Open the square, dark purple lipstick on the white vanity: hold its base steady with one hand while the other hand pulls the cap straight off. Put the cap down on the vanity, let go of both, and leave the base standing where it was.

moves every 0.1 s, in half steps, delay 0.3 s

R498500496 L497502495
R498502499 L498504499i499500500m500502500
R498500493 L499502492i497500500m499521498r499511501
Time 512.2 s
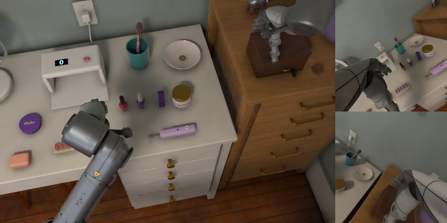C560 R562688406500600500482500598104t509490633i525612635m507613635r489613631e645660367 L451713353500600500519500402104t509510633i525388635m507387635r489387631e423716260

L500500487i494500500m498547484r499545493
Li493500500m500558458r500563468
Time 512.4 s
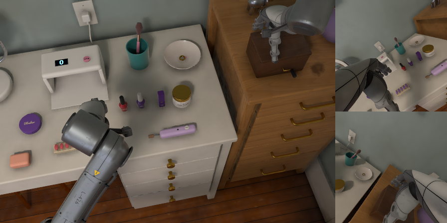C560 R562688407500600500482500598104t509490633i525612635m507613635r489613631e646660367 L451713355500600500519500402104t509510633i525388635m507387635r489387631e423716261

Lm501542454r501554444
Li497500500m502518467r502525449
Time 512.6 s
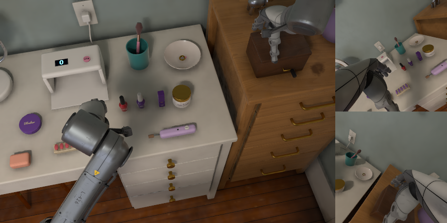C560 R562688407500600500482500598104t509490633i525612635m507613635r489613631e646660367 L451713354500600500519500402100t509510633i523387635m506401634r488394632e423715260

Lr501505472
R497502500 L497504500m500501493
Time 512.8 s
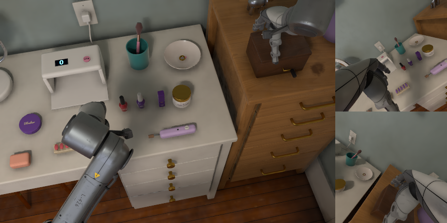C560 R562688406500600500482500598104t509490633i525612635m507613635r489613631e646660367 L451713353500600500519500402078t509510633i518387634m505444607r487444612e423716260

L499504502m500500495r500500498
Ri499500500m500498500 Lm500500496r500500499
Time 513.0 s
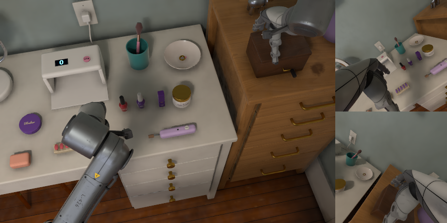C560 R562688406500600500481500598104t509490633i525612635m507613635r489613631e646660367 L451713353500600500519500402073t509510633i517388634m506453586r489457576e423716259

R498500499i497500500m499479498r500489501 L497502498
Ri494500500m498453484r499455493
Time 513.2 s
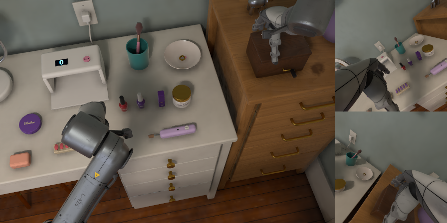C560 R562688406500600500482500598104t509490633i525612635m507613635r489613631e646660367 L451713353500600500519500402073t509510633i516388634m506453583r489457572e423716260

Ri493500500m500441458r499437468
Rm501458454r500446443
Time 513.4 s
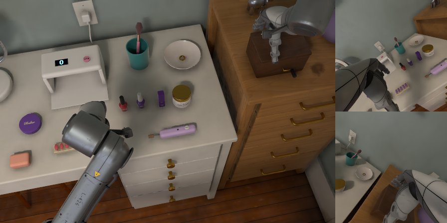C560 R562688406500600500482500598104t509490633i524612635m507611635r489613631e646660367 L451713353500600500519500402073t509510633i516388634m506453581r489457572e423716260

Ri497500500m502482467r501475449
Rm501496487r501494476
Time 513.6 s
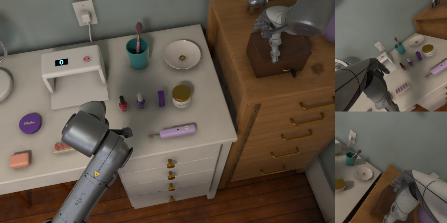C560 R562688406500600500482500598088t509490633i520612635m505577627r488583630e646660367 L451713353500600500519500402073t509510633i516388634m507453580r489457572e423715260

Rm500499493r501499493
Rm500500495r501500497
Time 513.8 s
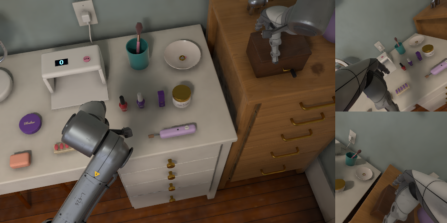C560 R562688406500600500482500598074t509490633i517611635m506549592r488544588e646660367 L451713354500600500519500402073t509510633i516388634m507453580r489457572e423715260

R497502498t500503501i500496501m500500496 L498504496t500497500i500505501
R482506496t501506501i500492501r500501498 L508508509505494497500t501494501i500508501
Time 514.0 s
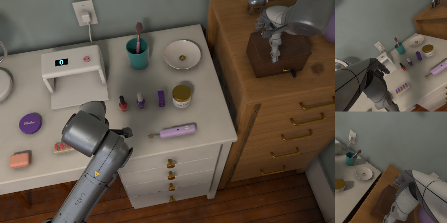C560 R562688406500600500482500598073t509490633i516612634m507547585r489543575e646660367 L451713354500600500519500402073t509510633i516388634m507453580r489457572e423715260

R467514497t502509501i500489501 L519514528509486492500t501491501i500511501
R454518497t502510500i500489500 L525518540513480487500t502490500i500510500
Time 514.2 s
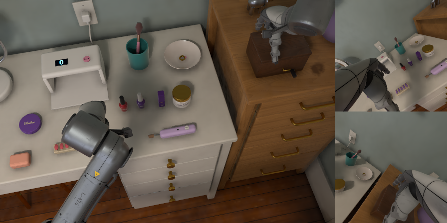C560 R562688406500600500482500598073t509490633i516612634m506547581r489543572e646660367 L451713354500600500519500402073t509510633i516388634m507453580r489457572e423715260

R448520497500502503500t502509500i500490500 L528522545516478487500t502489500i500510500
R443522495t502509500i500490500 L532524546517476485500t502490500i500510500
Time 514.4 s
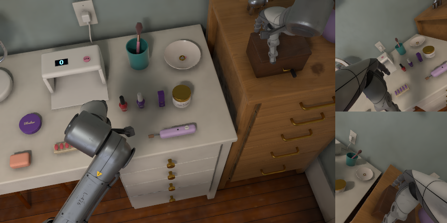C560 R560689406500600500482500598066t509494634i516605636m507547580r489543571e645660367 L453714356501600502522502402066t509506634i516395635m507453580r489457572e423716261

R439524493500500503500t502509500i500490500 L535522546518474484500t502490500i500511500
R437526493500500503500t502510500i500489500 L533522542520472485500t502490500i500511500
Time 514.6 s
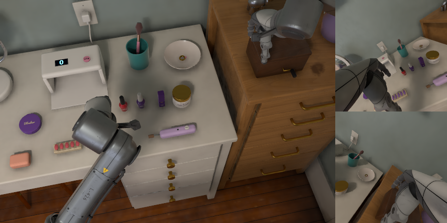C560 R555691406500600500482500598055t510501634i516598636m507547580r489543571e641661368 L456715361506600507530505405055t510499634i516401635m507453580r489457572e424718264

R435526495t502510500i500489500 L531524538520472485500t502490500i500511500
R435526495500500503500t502510500i500489500 L530526536518474484500t502490500i500510500
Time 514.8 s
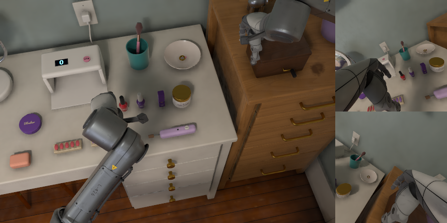C560 R549693406499600500482500598047t511506634i516592636m507547580r489543571e636661368 L460718367510599514539509408046t511493634i516408635m507453580r489457572e425721268

R435526495t502509500i500495500 L529526534518474484500t501491500i500505500
R437528496500502503500t501507500i500496500 L529526528518474484500t501497500i500501500
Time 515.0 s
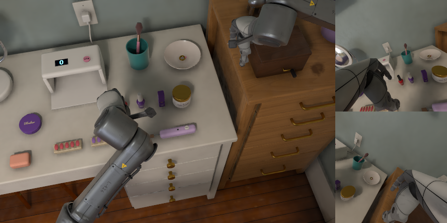C560 R542696405498600499483500598038t512512634i516585636m507547580r489543571e630662369 L464720372513597522550513414036t513486634i516415635m507453580r489457572e427725273

R438528494500502503500t500502500i501493499 L529526525518472484500t500497499i501509498m500500499r500500499
R439526493t500498500i500499500 L527526524517472485500t500502500i500501500m500499500r501500500
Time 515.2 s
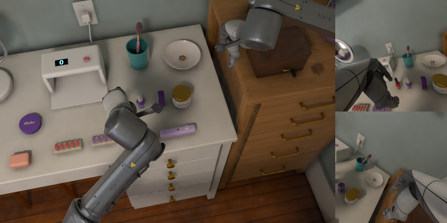C560 R535699405497600499483500598028t513518634i516579636m507547580r489543571e624664369 L467722377517594530559515420027t513480634i516421636m507453580r489457572e429730277

R443526495502500504500t500501500 L525526523518474486500t500499500i499501500m500500501r501500500
R444526496t500505499i499498499 L525526517520474485500t500495500i500503500m500500501r500500499
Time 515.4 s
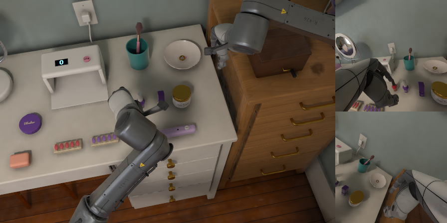C560 R529702405497600499484501599023t514523634i517577636m507547580r489543571e618665368 L471724380519591538567516428024t514478634i517421635m507453580r489457572e433735280

R445524495500500503500t501516497i501485496m500500497r500500498 L524528514518474484500t501483497i502516496m500500497r499500497
R448524495t500501500i499501500m500501500r500500501 L523528510515474484500t500499500i500499500m500500499r499500500
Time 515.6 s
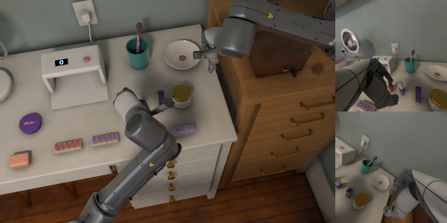C560 R522704404496600499483500599023t514521634i517575635m507547580r489543571e612666368 L474727383519587545575517436023t514478634i517425635m507453580r490457571e436741284

R451524494500500503500t499498501m500500501r500500501 L522526507517474485500t499503501i499494501m500500501
R453524496i499509502r500500501 L521526506516474487500m500500502
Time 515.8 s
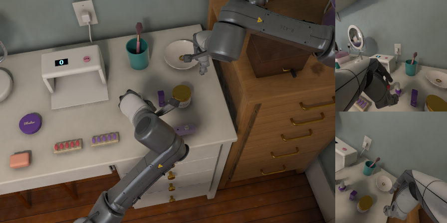C560 R516707404495600499484500599019t514525634i517574635m507547580r489543571e607668367 L477729386519582554582516445019t514475634i517426635m507453580r490457571e440746287

R454522497e484528500 L519524502516476487500
R457522496500502503500t500499500 L516524500514478486500
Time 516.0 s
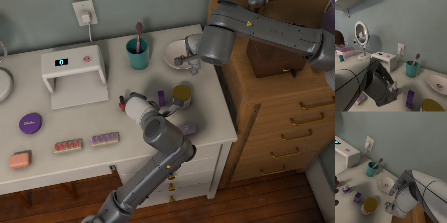C560 R511710403495600499484501599013t515529633i517570634m507547579r489543571e602669366 L480731387518578560588514455012t515470633i517430634m507453579r489457570e445751289

R460522496 L514524498513480487500
R461522497 L512522497512480489500
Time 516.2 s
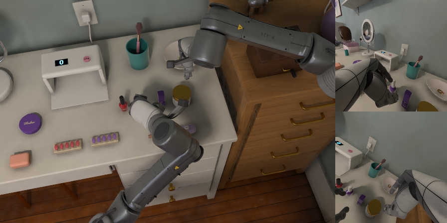C560 R506712403494600498484501599020t514526634i516576635m507547580r489543572e597670364 L482734388516573566593512464020t514475634i517424635m507453580r489457571e450756291

R463522496 L512520494512482489500
R467520497502500501500 L512518494510484490500
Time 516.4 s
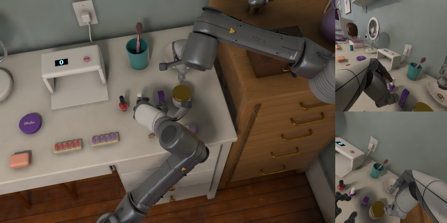C560 R502714403493600498484501599020t514525634i516576635m507547581r489543571e592673363 L484736389514569571596509472020t514475634i517424635m507453580r489457571e454760292

R468520498 L509518495509484492500e536514526
R471520498500500503500 L508516493509484492500e533512523
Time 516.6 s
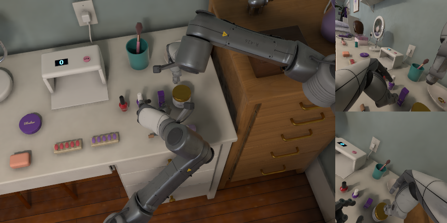C560 R498717403493600498485501599020t514525634i516576635m507547581r489543571e589674361 L485737388511565575598506480020t514475634i517424635m507453580r489457571e458763292

R472520496 L506514492509486492500e534514522
R481514498 L502510494
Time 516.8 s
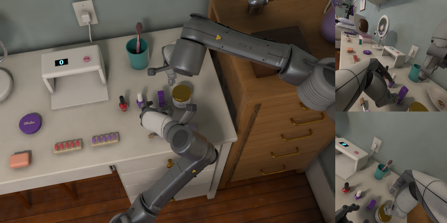C560 R495719402493600498484501599020t514525634i516576635m507547581r489543571e585675360 L487739388509562578599504486020t514475634i517424635m507453580r489457571e461766293

R491506498 L498506496501498498500
R497502498
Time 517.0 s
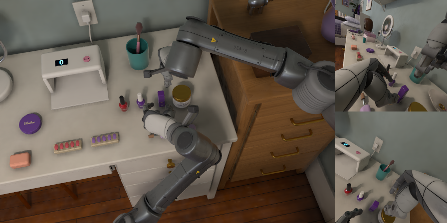C560 R492721402492600498485501599020t514525634i516576635m507547581r489543571e582676358 L488740388506559581600501492020t514475634i517424635m507453580r489457571e463768293

hold
L498502499
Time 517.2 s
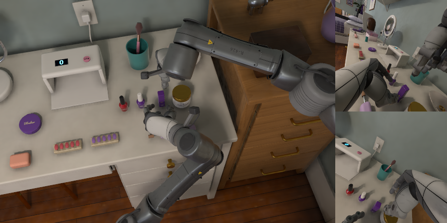C560 R490722402492600498485501599020t514525634i516576635m507547581r489543571e580677357 L488741387505557582600500494020t514475634i517424635m507453580r489457571e465769293

hold
hold
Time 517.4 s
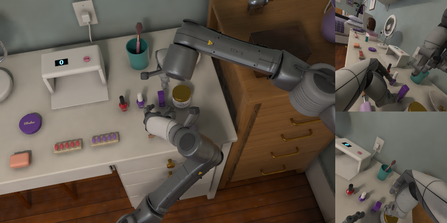C560 R490722402492600498485501599020t514525634i516576635m507547581r489543571e580677357 L488741387505557582600500494020t514475634i517424635m507453580r489457571e465769292

R495502496 L495504496
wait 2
R496500499
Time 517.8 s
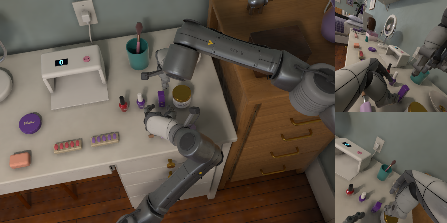C560 R490722402492600498485500599020t514525634i516576635m507547581r489543571e581677357 L488741387505557582600500494020t514475634i517424635m507453580r489457571e465769292

hold
R497504498502502501500 L498508503
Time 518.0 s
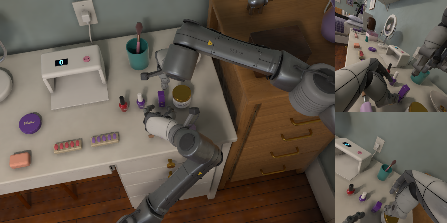C560 R490722402492600498484500599020t514525634i516576635m507547581r489543571e580678357 L488741387505557582600500494020t514475634i517424635m507453580r489457571e465770292

R498514499 L496524512501504498500
R497522500500504500500 L495536519501508498500
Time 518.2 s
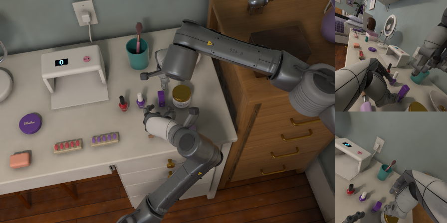C560 R490722402492600498485500599020t514525634i516576635m507547581r489543571e580678357 L488741387505557582600500494020t514475634i517424635m507453580r489457571e465770292

R496524502501506498500 L495540522500508500500
R496522502501504498500 L497536523502506501500e507500511
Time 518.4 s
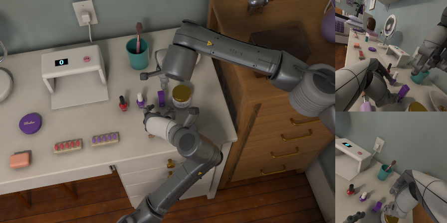C560 R490722402491600499485500599020t514525634i516576635m507547581r489543571e580678357 L488742388505557582600500494020t514475634i517424635m507453580r489457571e465770292

R497520500500504500500 L497532523e508498516
R497520500 L498528522500504500500
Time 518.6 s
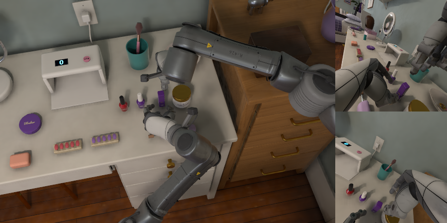C560 R490725402491600499486500599020t514525634i516576635m507547581r489543571e580679357 L488745390507557582600500491020t514475634i517424635m507453580r489457571e465771290

R496518499500504500500 L499524520
R496518499 L499522520
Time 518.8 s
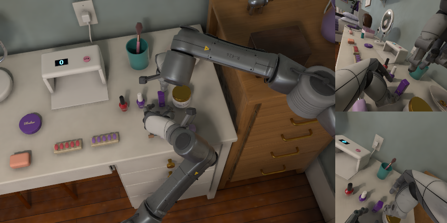C560 R490727402492600499488500599020t514525634i516576635m507547581r489543571e579680357 L488749393509557582599500489020t514475634i517424635m507453580r489457571e464771288

R498516499500502500500 L501518518
R497514500500504500500 L502516517
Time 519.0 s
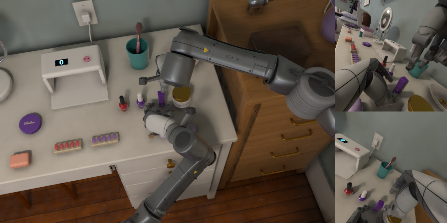C560 R490729403491600499489500599020t514525634i516576635m507547581r489543571e579681357 L488752395510557581599500488020t514475634i517424635m507453580r489457571e464771288

R497512500 L502514514
R496510499 L500510510
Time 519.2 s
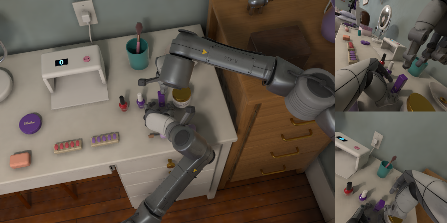C560 R489731403491600499491500600020t514525634i516576635m507547581r489543571e579682357 L488754398510557581599500487020t514475634i517424635m507453580r489457571e465771289

R498506499 L499506504
hold
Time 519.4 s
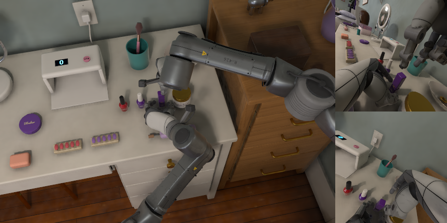C560 R490732403491600499492500600020t514525634i516576635m507547581r489543571e578682357 L488756400510557581599500487020t514475634i517424635m507453580r489457571e466772289

hold
hold
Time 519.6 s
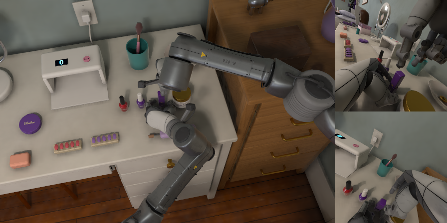C560 R489733403491600499492500600020t514525634i516576635m507547581r489543571e578683357 L488757401510557581599500487020t514475634i517424635m507453580r489457571e466772290

hold
R496510499502502501500 Lt501498500
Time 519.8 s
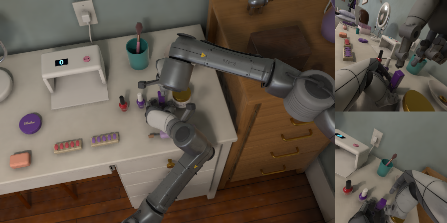C560 R490734403491600499492500600020t514525634i516576635m507547581r489543571e578683357 L488757402510557581599500487020t514475634i517424635m507453580r489457571e466772290

R498520499502502504500 Lt501494500i500504500
R498524499501500506500 Lt501494500
R498524499499500504500 Lt501495500i500504500
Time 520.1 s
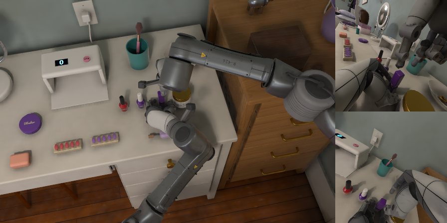C560 R490734403491600499492500600020t514525634i516576635m507547581r489543571e578683357 L488757402510557581599500487020t514475634i517424635m507453580r489457571e466772290

R497524498 Lt501496500i500504500
R495522496500500503500 Lt501496500i500504500
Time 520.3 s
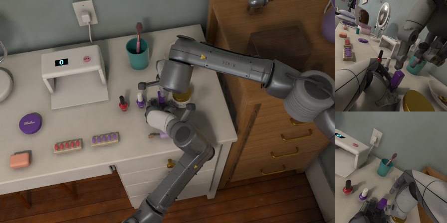C560 R489735403490599500493499600020t514525634i516576635m507547581r489543571e579684357 L488757402510557581599500487018t515473634i517424635m507453580r489457571e466772290

R496520499 Lt501496500i500504500
R497518500 Lt500498500
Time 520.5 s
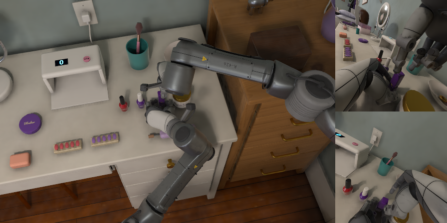C560 R490738403488599500493499600020t514525634i516576635m507547581r489543571e580686358 L488757402510557581599500487013t515469634i517427635m507453580r489457571e466772290

R496516499 Lt500494498i500506498m500500499
R496514499 Lt501488496i502513496m500500496r500500497
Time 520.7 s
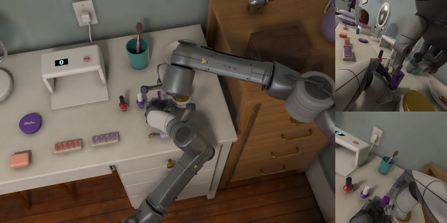C560 R489740403487599500493499600020t514525634i516576635m507547581r489543571e580687358 L488757402510557581599500487010t516467634i517429635m507453580r489457571e466772290

R497512498 Lt502482494i503518494
R497512498 Lt501483494m500500497r500500497
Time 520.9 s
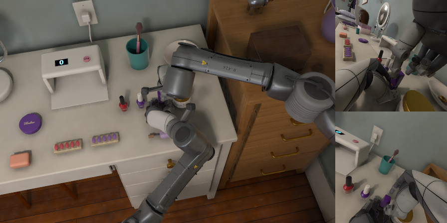C560 R489742403487599500493499600020t514525634i516576635m507547581r489543571e580688359 L488757402510557581599500487009t516466635i517430636m507453580r489457571e466772290

Lt501483494m500500497r500500497
Lt501484495m500500497r500500497
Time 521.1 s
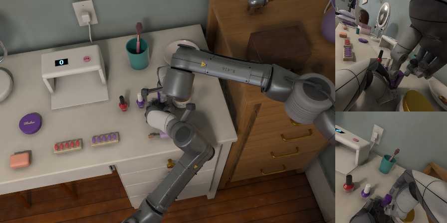C560 R489744403487599500493499600020t514525634i516576635m507547581r489543571e580689358 L488757402510557581599500487007t516465634i517431635m507453579r489457570e466772290

Lt501484495i502517494m500500497r500499497
Lt501484495m500500497r500499497
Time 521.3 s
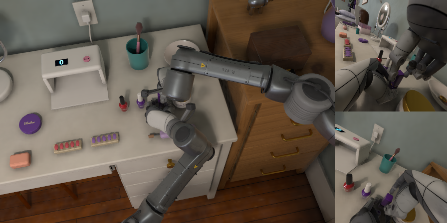C560 R489745403487599500493499600020t514525634i516576635m507547581r489543571e580690358 L488757402510557581599500487006t516464634i517432635m507453576r489457568e466772290

Rt500502500i500499500 Lt501484495m500500497r500499497
Rt501505500i500495500 Lt501484495m500500497r500499497
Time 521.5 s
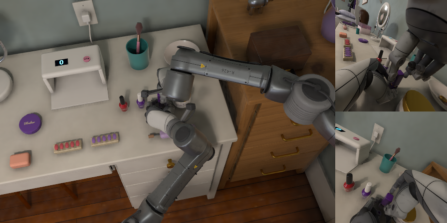C560 R489745403487599500493499600020t514525634i516576635m507547581r489543571e580690358 L488757402510557581599500487006t516464633i517432635m507453575r489456566e466772290

Lt501484495m500500497
Rt501505500i500495500 Lt501484495m500499497r500499498
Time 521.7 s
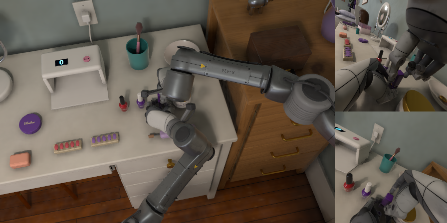C560 R489745403487599500493499600020t514525634i516576635m507547581r489543571e580690358 L488757402510557581599500487006t516464634i517432635m507453573r489456564e466772290

Rt501504500i500495500 Lt501484495r500499498
Ri500495500 Lt501484495r500499499
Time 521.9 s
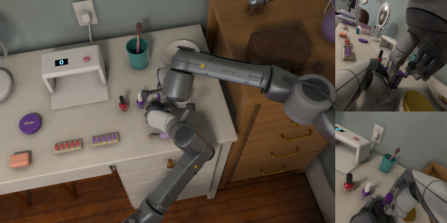C560 R489745403487599500493499600018t515527634i516575635m507547580r489543571e580690358 L488757402510557581599500487006t516464634i517432635m507453571r489455562e466772290

Rt500503500i500495500 Lt501484495
Rt501504500i501495500 Lt501484495
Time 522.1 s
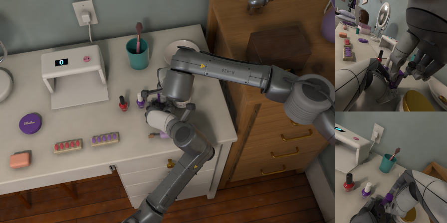C560 R489745403487599500493499600013t515530634i517571635m507547580r489543571e580690358 L488757402510557581599500487006t516464634i517432635m507452569r489455561e466772290

Rt500502499i500497499 Lt501484495
Rt500508498i501492497m500500498r500500498 Lt501484495
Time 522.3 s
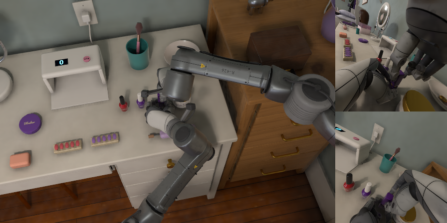C560 R489745403487599500493499600009t515532634i517568636m507547580r489543571e580690358 L488757402510557581599500487006t516464634i517432635m507452568r489454560e466772290

Rt501514496i502487495m500500496r500500497 Lt501484495
Rt501516495i502486495r500500497 Lt501484495
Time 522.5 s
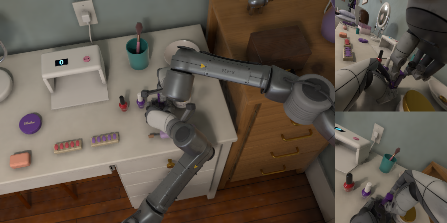C560 R489745403487599500493499600008t516532634i517567636m507547580r489543571e580690358 L488757402510557581599500487006t516464634i517432635m507452568r489454560e466772290

Rt501516495i502486495m500500496r500500497 Lt501484495
Rt501516495m500500497r500500497 Lt501484495
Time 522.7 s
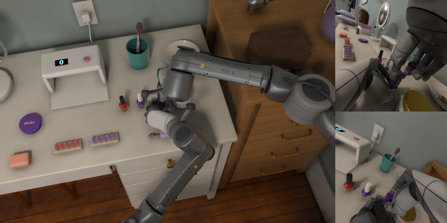C560 R489745403487599500493499600008t516532634i517566635m507547580r489543571e580690358 L488757402510557581599500487006t516464634i517432635m507452568r489454560e466772290

Rt501515495m500500497r500500497 Lt501484495
R497498498t501515495m500500497r500501497 Lt501484495
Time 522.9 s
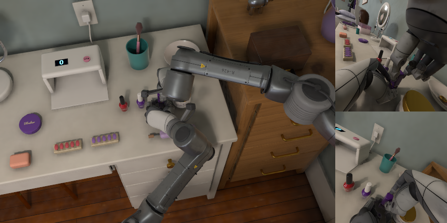C560 R489745403487599500493499600007t516533634i517565635m507547577r489543569e580690358 L488757402510557581599500487006t516464634i517432635m507452568r489454560e466772290

R497494498t501515495m500500497r500501497 Lt501484495
R498490499t501515496m500500497r500501497 Lt501484495
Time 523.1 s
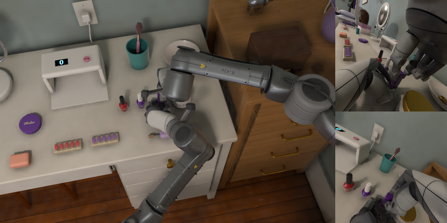C560 R489745403487599500493499600007t516534634i517565635m507547575r489543567e580690358 L488757402510557581599500487006t516464634i517432635m507452568r489454560e466772290

R497484500t501515496m500500497r500501497 Lt501484495
R497480500t501515496m500500497 Lt501484495
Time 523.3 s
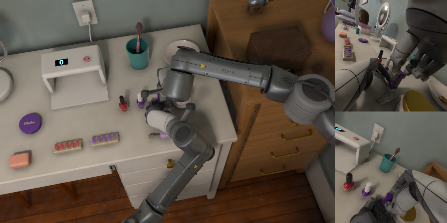C560 R489745403487599500493499600007t516533634i517565635m507547574r489544565e580690358 L488757402510557581599500487006t516464634i517432635m507452568r489454560e466772290

R497474498t501516495m500501497r500501498 Lt500484495
R497470498t501516495r500502499 Lt500484495
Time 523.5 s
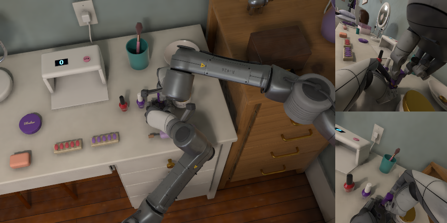C560 R489744403487599500493499600007t516534634i517565635m507547572r489544563e580689358 L488757402510557581599500487006t516464634i517432635m507452568r489454560e466772290

R498468499t501515495m500501499 Lt500484495
R498468499t501515495 Lt500484495
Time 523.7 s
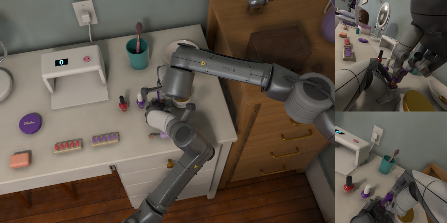C560 R489742403487599500493499600007t516533634i517565635m507547570r489545561e580688358 L488757402510557581599500487006t516464634i517432635m507452568r489454560e466772290

R498472499t501515495 Lt500484495
R497486498t501515496 Lt500484495
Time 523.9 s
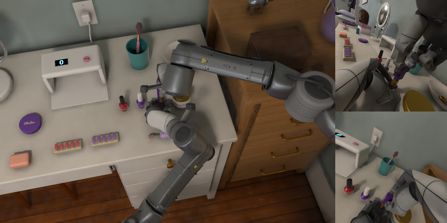C560 R489738403487599500493499600007t516534634i517565635m507548568r489546560e580686358 L488757402510557581599500487006t516464634i517432635m507452568r489454560e466772290

Rt501515496 Lt500484495
Rt501515496 Lt500484495
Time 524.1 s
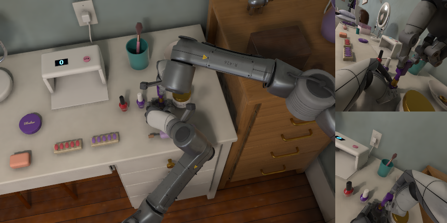C560 R489734403487599500493499600007t516534634i517565635m507548568r489547560e580684358 L488757402510557581599500487006t516464634i517432635m507452568r489454560e466772290

Rt501516495 Lt500484495
R502500501t501516495 Lt500484495
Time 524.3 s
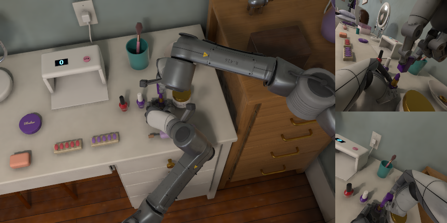C560 R489732403487599500493499600007t516534634i517565635m507548568r489547560e580683358 L488757402510557581599500487006t516464634i517432635m507452568r489454560e466772290

R519498508t501515495 Lt500484495
R542496515t501515495 Lt500484495
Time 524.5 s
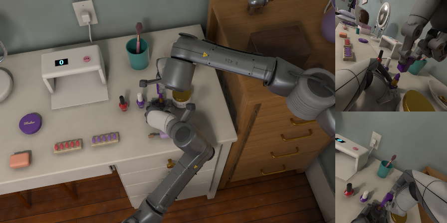C560 R489733403487599500493499600007t516533634i517565635m507548568r489547560e580683358 L488757402510557581599500487006t516464634i517432635m507452568r489454560e466772290

R557496522t501515495e582512545 Lt500484495
R564498525t501515496e588514544 Lt500484495
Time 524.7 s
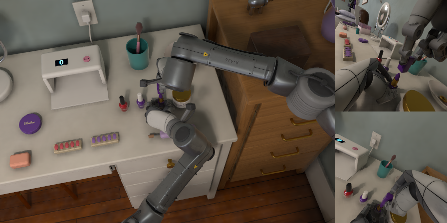C560 R490732403487599500493499600007t516534634i517565635m507548568r489547560e580683358 L488757402510557581599500487006t516464634i517432635m507452568r489454560e466772290

R564500525t501515496 Lt500484495
R564502523t501515496 Lt500484495
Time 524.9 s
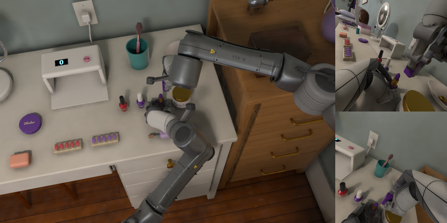C560 R495732406486599500493499600007t516534634i517565635m507548568r489547560e585682361 L488757402511557581599500487006t516464634i517432635m507452568r489454560e466772290

R559506522t501516495 Lt500484495
R557512522t501516495 Lt500484495
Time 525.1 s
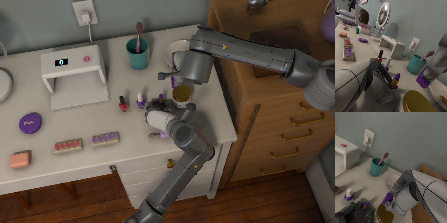C560 R502731409486599500493499600007t516533634i517565635m507548568r489547560e592683364 L488757402510557581599500487006t516464634i517432635m507452568r489454560e466772290

R548522520t501515495 Lt500484495
R539532515t501515495 Lt500484495
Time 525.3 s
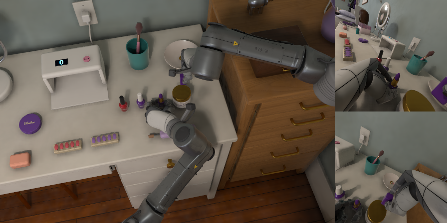C560 R509732411486599500493499600007t516534634i517565635m507548568r489547560e599683367 L488757402510557581599500487006t516464634i517432635m507452568r489454560e466772290

R527540508t501515495 Lt500484495
R515542504t501515496 Lt500484495
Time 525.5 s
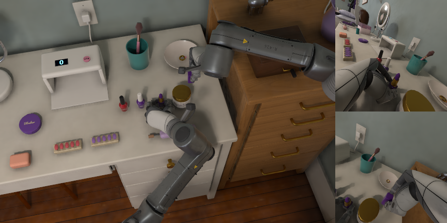C560 R516733414486599500493499600007t516534634i517565635m507548568r489547560e605684370 L488757402511557581599500487006t516464634i517432635m507452568r489454560e466772290

R506542502t501515496 Lt500484495
R500540500t501515496 Lt500484495
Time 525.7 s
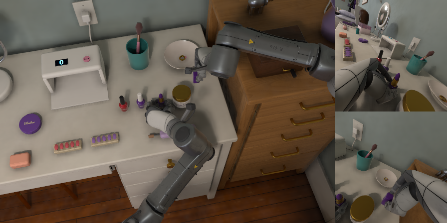C560 R520737416486599500493499600007t516534634i517565635m507548568r489547560e610685371 L488757402510557581599500487006t516464634i517432635m507452568r489454560e466772290

R498538496t501516495 Lt500484495
R500532497t501516495 Lt500484495
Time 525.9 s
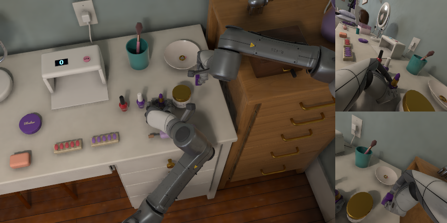C560 R521742416487599500493499600007t516534634i517565635m507548568r489547560e612688372 L488757402510557581599500487006t516464634i517432635m507452568r489454560e466772290

R498526499t501515495 Lt500484495
R497524498t501515495 Lt500484495
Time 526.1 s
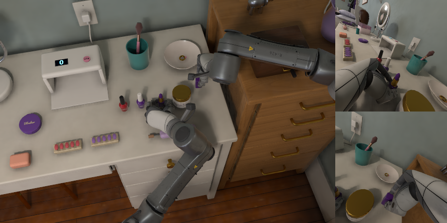C560 R521746416487599500493499600007t516534634i517565635m507548568r489547560e612690372 L488757402510557581599500487006t516464634i517432635m507452568r489454560e466772290

R498524496t501515495 Lt500484495
R500524497t501515496 Lt500484495i503517494
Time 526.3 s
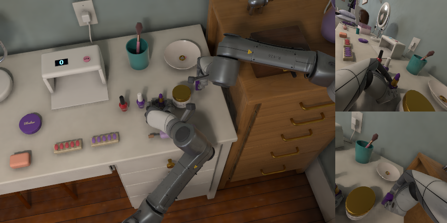C560 R521749416487599500493499600007t516534634i517565635m507548568r489547560e612692372 L488757402510557581599500487006t516464634i517432635m507452568r489454560e466772290

R498520499t501515496 Lt500484495
Rt501515496 Lt500484495
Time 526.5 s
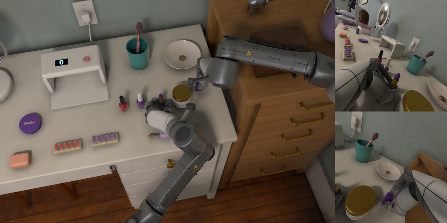C560 R521750416486599500493499600007t516534634i517565635m507548568r489547560e612693372 L488757401510557581599500487006t516464634i517432635m507452568r489454560e466772290

Rt501516495 Lt500484495
Rt501516495 Lt500484495
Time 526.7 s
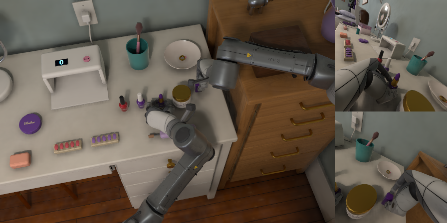C560 R521751416486599501493498600007t516534634i517565635m507548568r489547560e612694372 L488757401510557582599500487006t516464634i518432635m507452568r489454560e466772290

Rt501516495 Lt500484495
Rt501512497i502489497 Lt500488496i501513496
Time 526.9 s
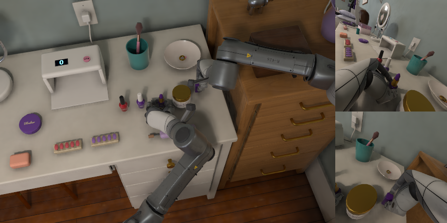C560 R521751416486599501493498600007t516534634i517565635m507548568r489547560e612694372 L488757401510557581599500487006t516464634i518432635m507452568r489454560e466772290

Rt500504499i500496499 Lt500496499i500504499
Rt500499500i500501500 Lt500501500i500499500
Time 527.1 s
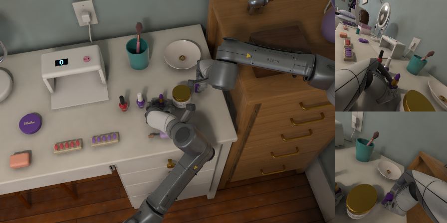C560 R521752416486599501493498600007t516534634i517565635m507548568r489547560e612694372 L488757401510557581599500487006t516464634i518432635m507452568r489454560e466772290

hold
Rt500499500 Lt500501500i501500500
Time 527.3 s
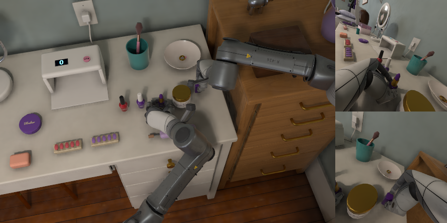C560 R521752416486599501493498600007t516534634i517566635m507548568r489547560e612694372 L488757401510557581599500487007t516465634i518432635m507452568r489454560e466772290

Rt500499500i500501500 Li500499500
Rt500497500i500503500 Lt499503500i500497500
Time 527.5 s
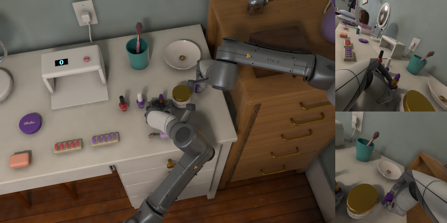C560 R521752416486599501493498600009t516532634i517567635m507548568r489547560e612694372 L488757401510557581599500487009t516466634i518430635m507452568r489454560e466772290

Rt499494500i500507500m500499503r500499503 Lt499504500i500496500
Rt499495500m500500505r500497507 Lt499505500i500497500m500501502r500501502
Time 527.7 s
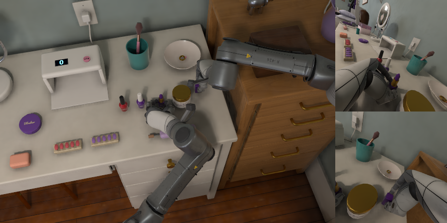C560 R521752416486599501493499600010t515531634i517567635m507548568r489547560e612694372 L488757401510557581599500487009t516466634i518430635m507452568r489454560e466772290

Rt500498500m500498508r500497507 Lt499504500i499499500m500501506r500501505
R502510501m500499508r500498507 L497502500i499499500m500502508r500501506
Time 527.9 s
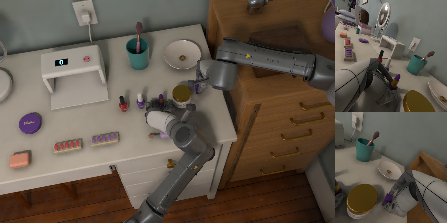C560 R521752416486599501493499600013t515530634i517569635m507548568r489547560e612694372 L488757401510557581599500487012t516468634i518428635m507452568r489454560e466772290

R502498501 L496496492t500502500i499499500m500501508r500501506
R504482501r500500503 L495488481m500500506r500501505e500494513
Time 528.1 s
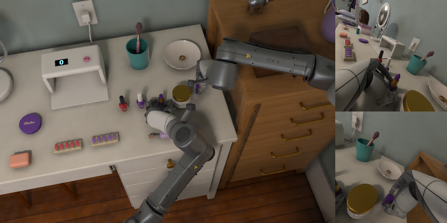C560 R521752416486599501493499600018t515526634i517574635m507548572r489545565e612694372 L488757401510557581599500487015t515471634i518426635m507452569r489454561e466772290

R506466499m499500502 L494480469m500500502r500501504e497494510
R507450498r500500501 L493472464m500499502r500501503e500494510
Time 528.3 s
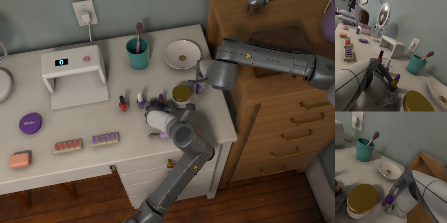C560 R521751416486599500493499600018t515527634i517575635m507546577r489544569e612694372 L488756401510557581599500487016t515472634i517426635m507454575r489455566e466772290

R504440495 L494462459e502492514
R502434494m500501501 L492458458e501490518
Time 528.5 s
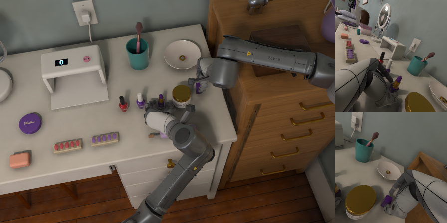C560 R521749416487599500493499600018t515527634i517575635m507547578r489544571e612693372 L488755399510557581599500487017t515473634i517425635m507454578r489456569e465771289

R504438495 L493458461e501490524
R504440498 L493458467e504488531
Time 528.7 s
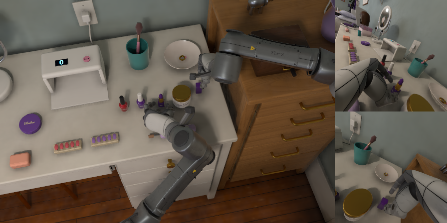C560 R522743417486599500493499600017t515527634i517575635m506546579r489544571e613690372 L487751395511557581599500487018t515473634i517425635m507453579r489456571e464771288

R503444500 L493456474e506484538
R502444501 L495456478e506482543
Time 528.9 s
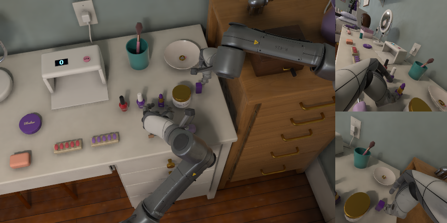C560 R523736416487599500493499600018t515527634i517575635m507547580r489544571e614686372 L487746391510557582599500487018t515473634i517425635m507453580r489457571e462770288

R500448500 L495456481e508480547
R501450498 L495460483e510480549
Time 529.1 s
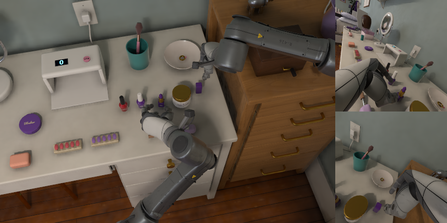C560 R524729416486599500493499600018t515527634i517575635m507547580r489544571e614682372 L487741387511557582599500487018t515473634i517425635m507453580r489457571e461769288

R501454498 L496460486e510480549
R498458499 L496464486e511480547
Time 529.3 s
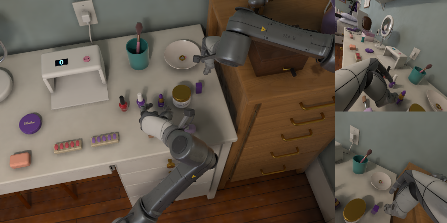C560 R524723416486599500493499600018t515527634i517575635m507547580r489544571e614679371 L486736385511557582599500487018t515473634i517425635m507453580r489457571e461768290

R498476499 L496480492e512484540
hold
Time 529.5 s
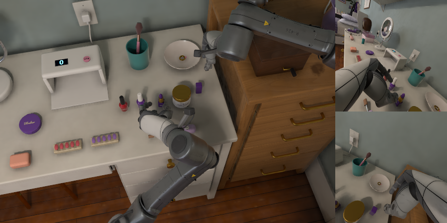C560 R524718416487599500493499600018t515527634i517575635m507547580r489544571e614676371 L486731383511557581599500487018t515473634i517425635m507453580r489457571e460766292

hold
R497502498
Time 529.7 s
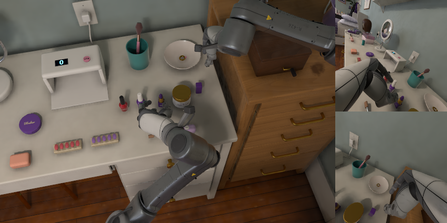C560 R524713416487599500493499600018t515527634i517575635m507547580r489544571e614673370 L486727382511557581599500487018t515473634i517425635m507453580r489457571e460764294

hold
hold
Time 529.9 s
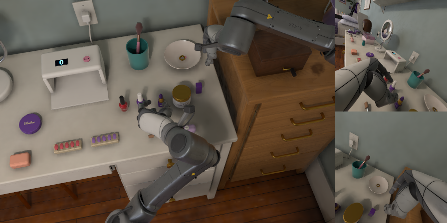C560 R524713416487599500493499600018t515527634i517575635m507547580r489544571e614673370 L486727382510557581599500487018t515473634i517425635m507453580r489457571e460764295

hold
hold
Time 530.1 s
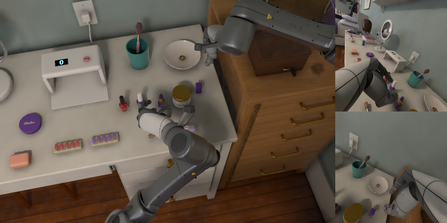C560 R524713416487599500493499600018t515527634i517575635m507547580r489544571e614673370 L486727382510557581599500487018t515473634i517425635m507453580r489457571e460764295

hold
hold
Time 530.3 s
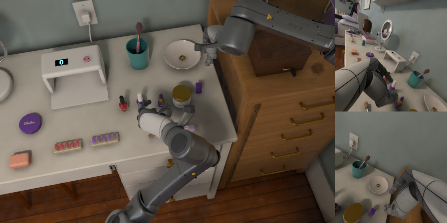C560 R524713416487599500493499600018t515527634i517575635m507547580r489544571e614673370 L486727382510557581599500487018t515473634i517425635m507453580r489457571e460764295

hold
hold
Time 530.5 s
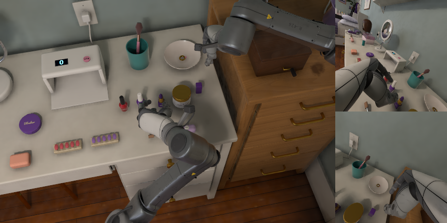C560 R524713416487599500493499600018t515527634i517575635m507547580r489544571e614673370 L486727382510557581599500487018t515473634i517425635m507453580r489457571e460764295

hold
hold
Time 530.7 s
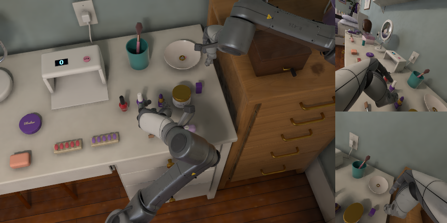C560 R524713416487599500493499600018t515527634i517575635m507547580r489544571e614673370 L486727382510557581599500487018t515473634i517425635m507453580r489457571e460764295

done
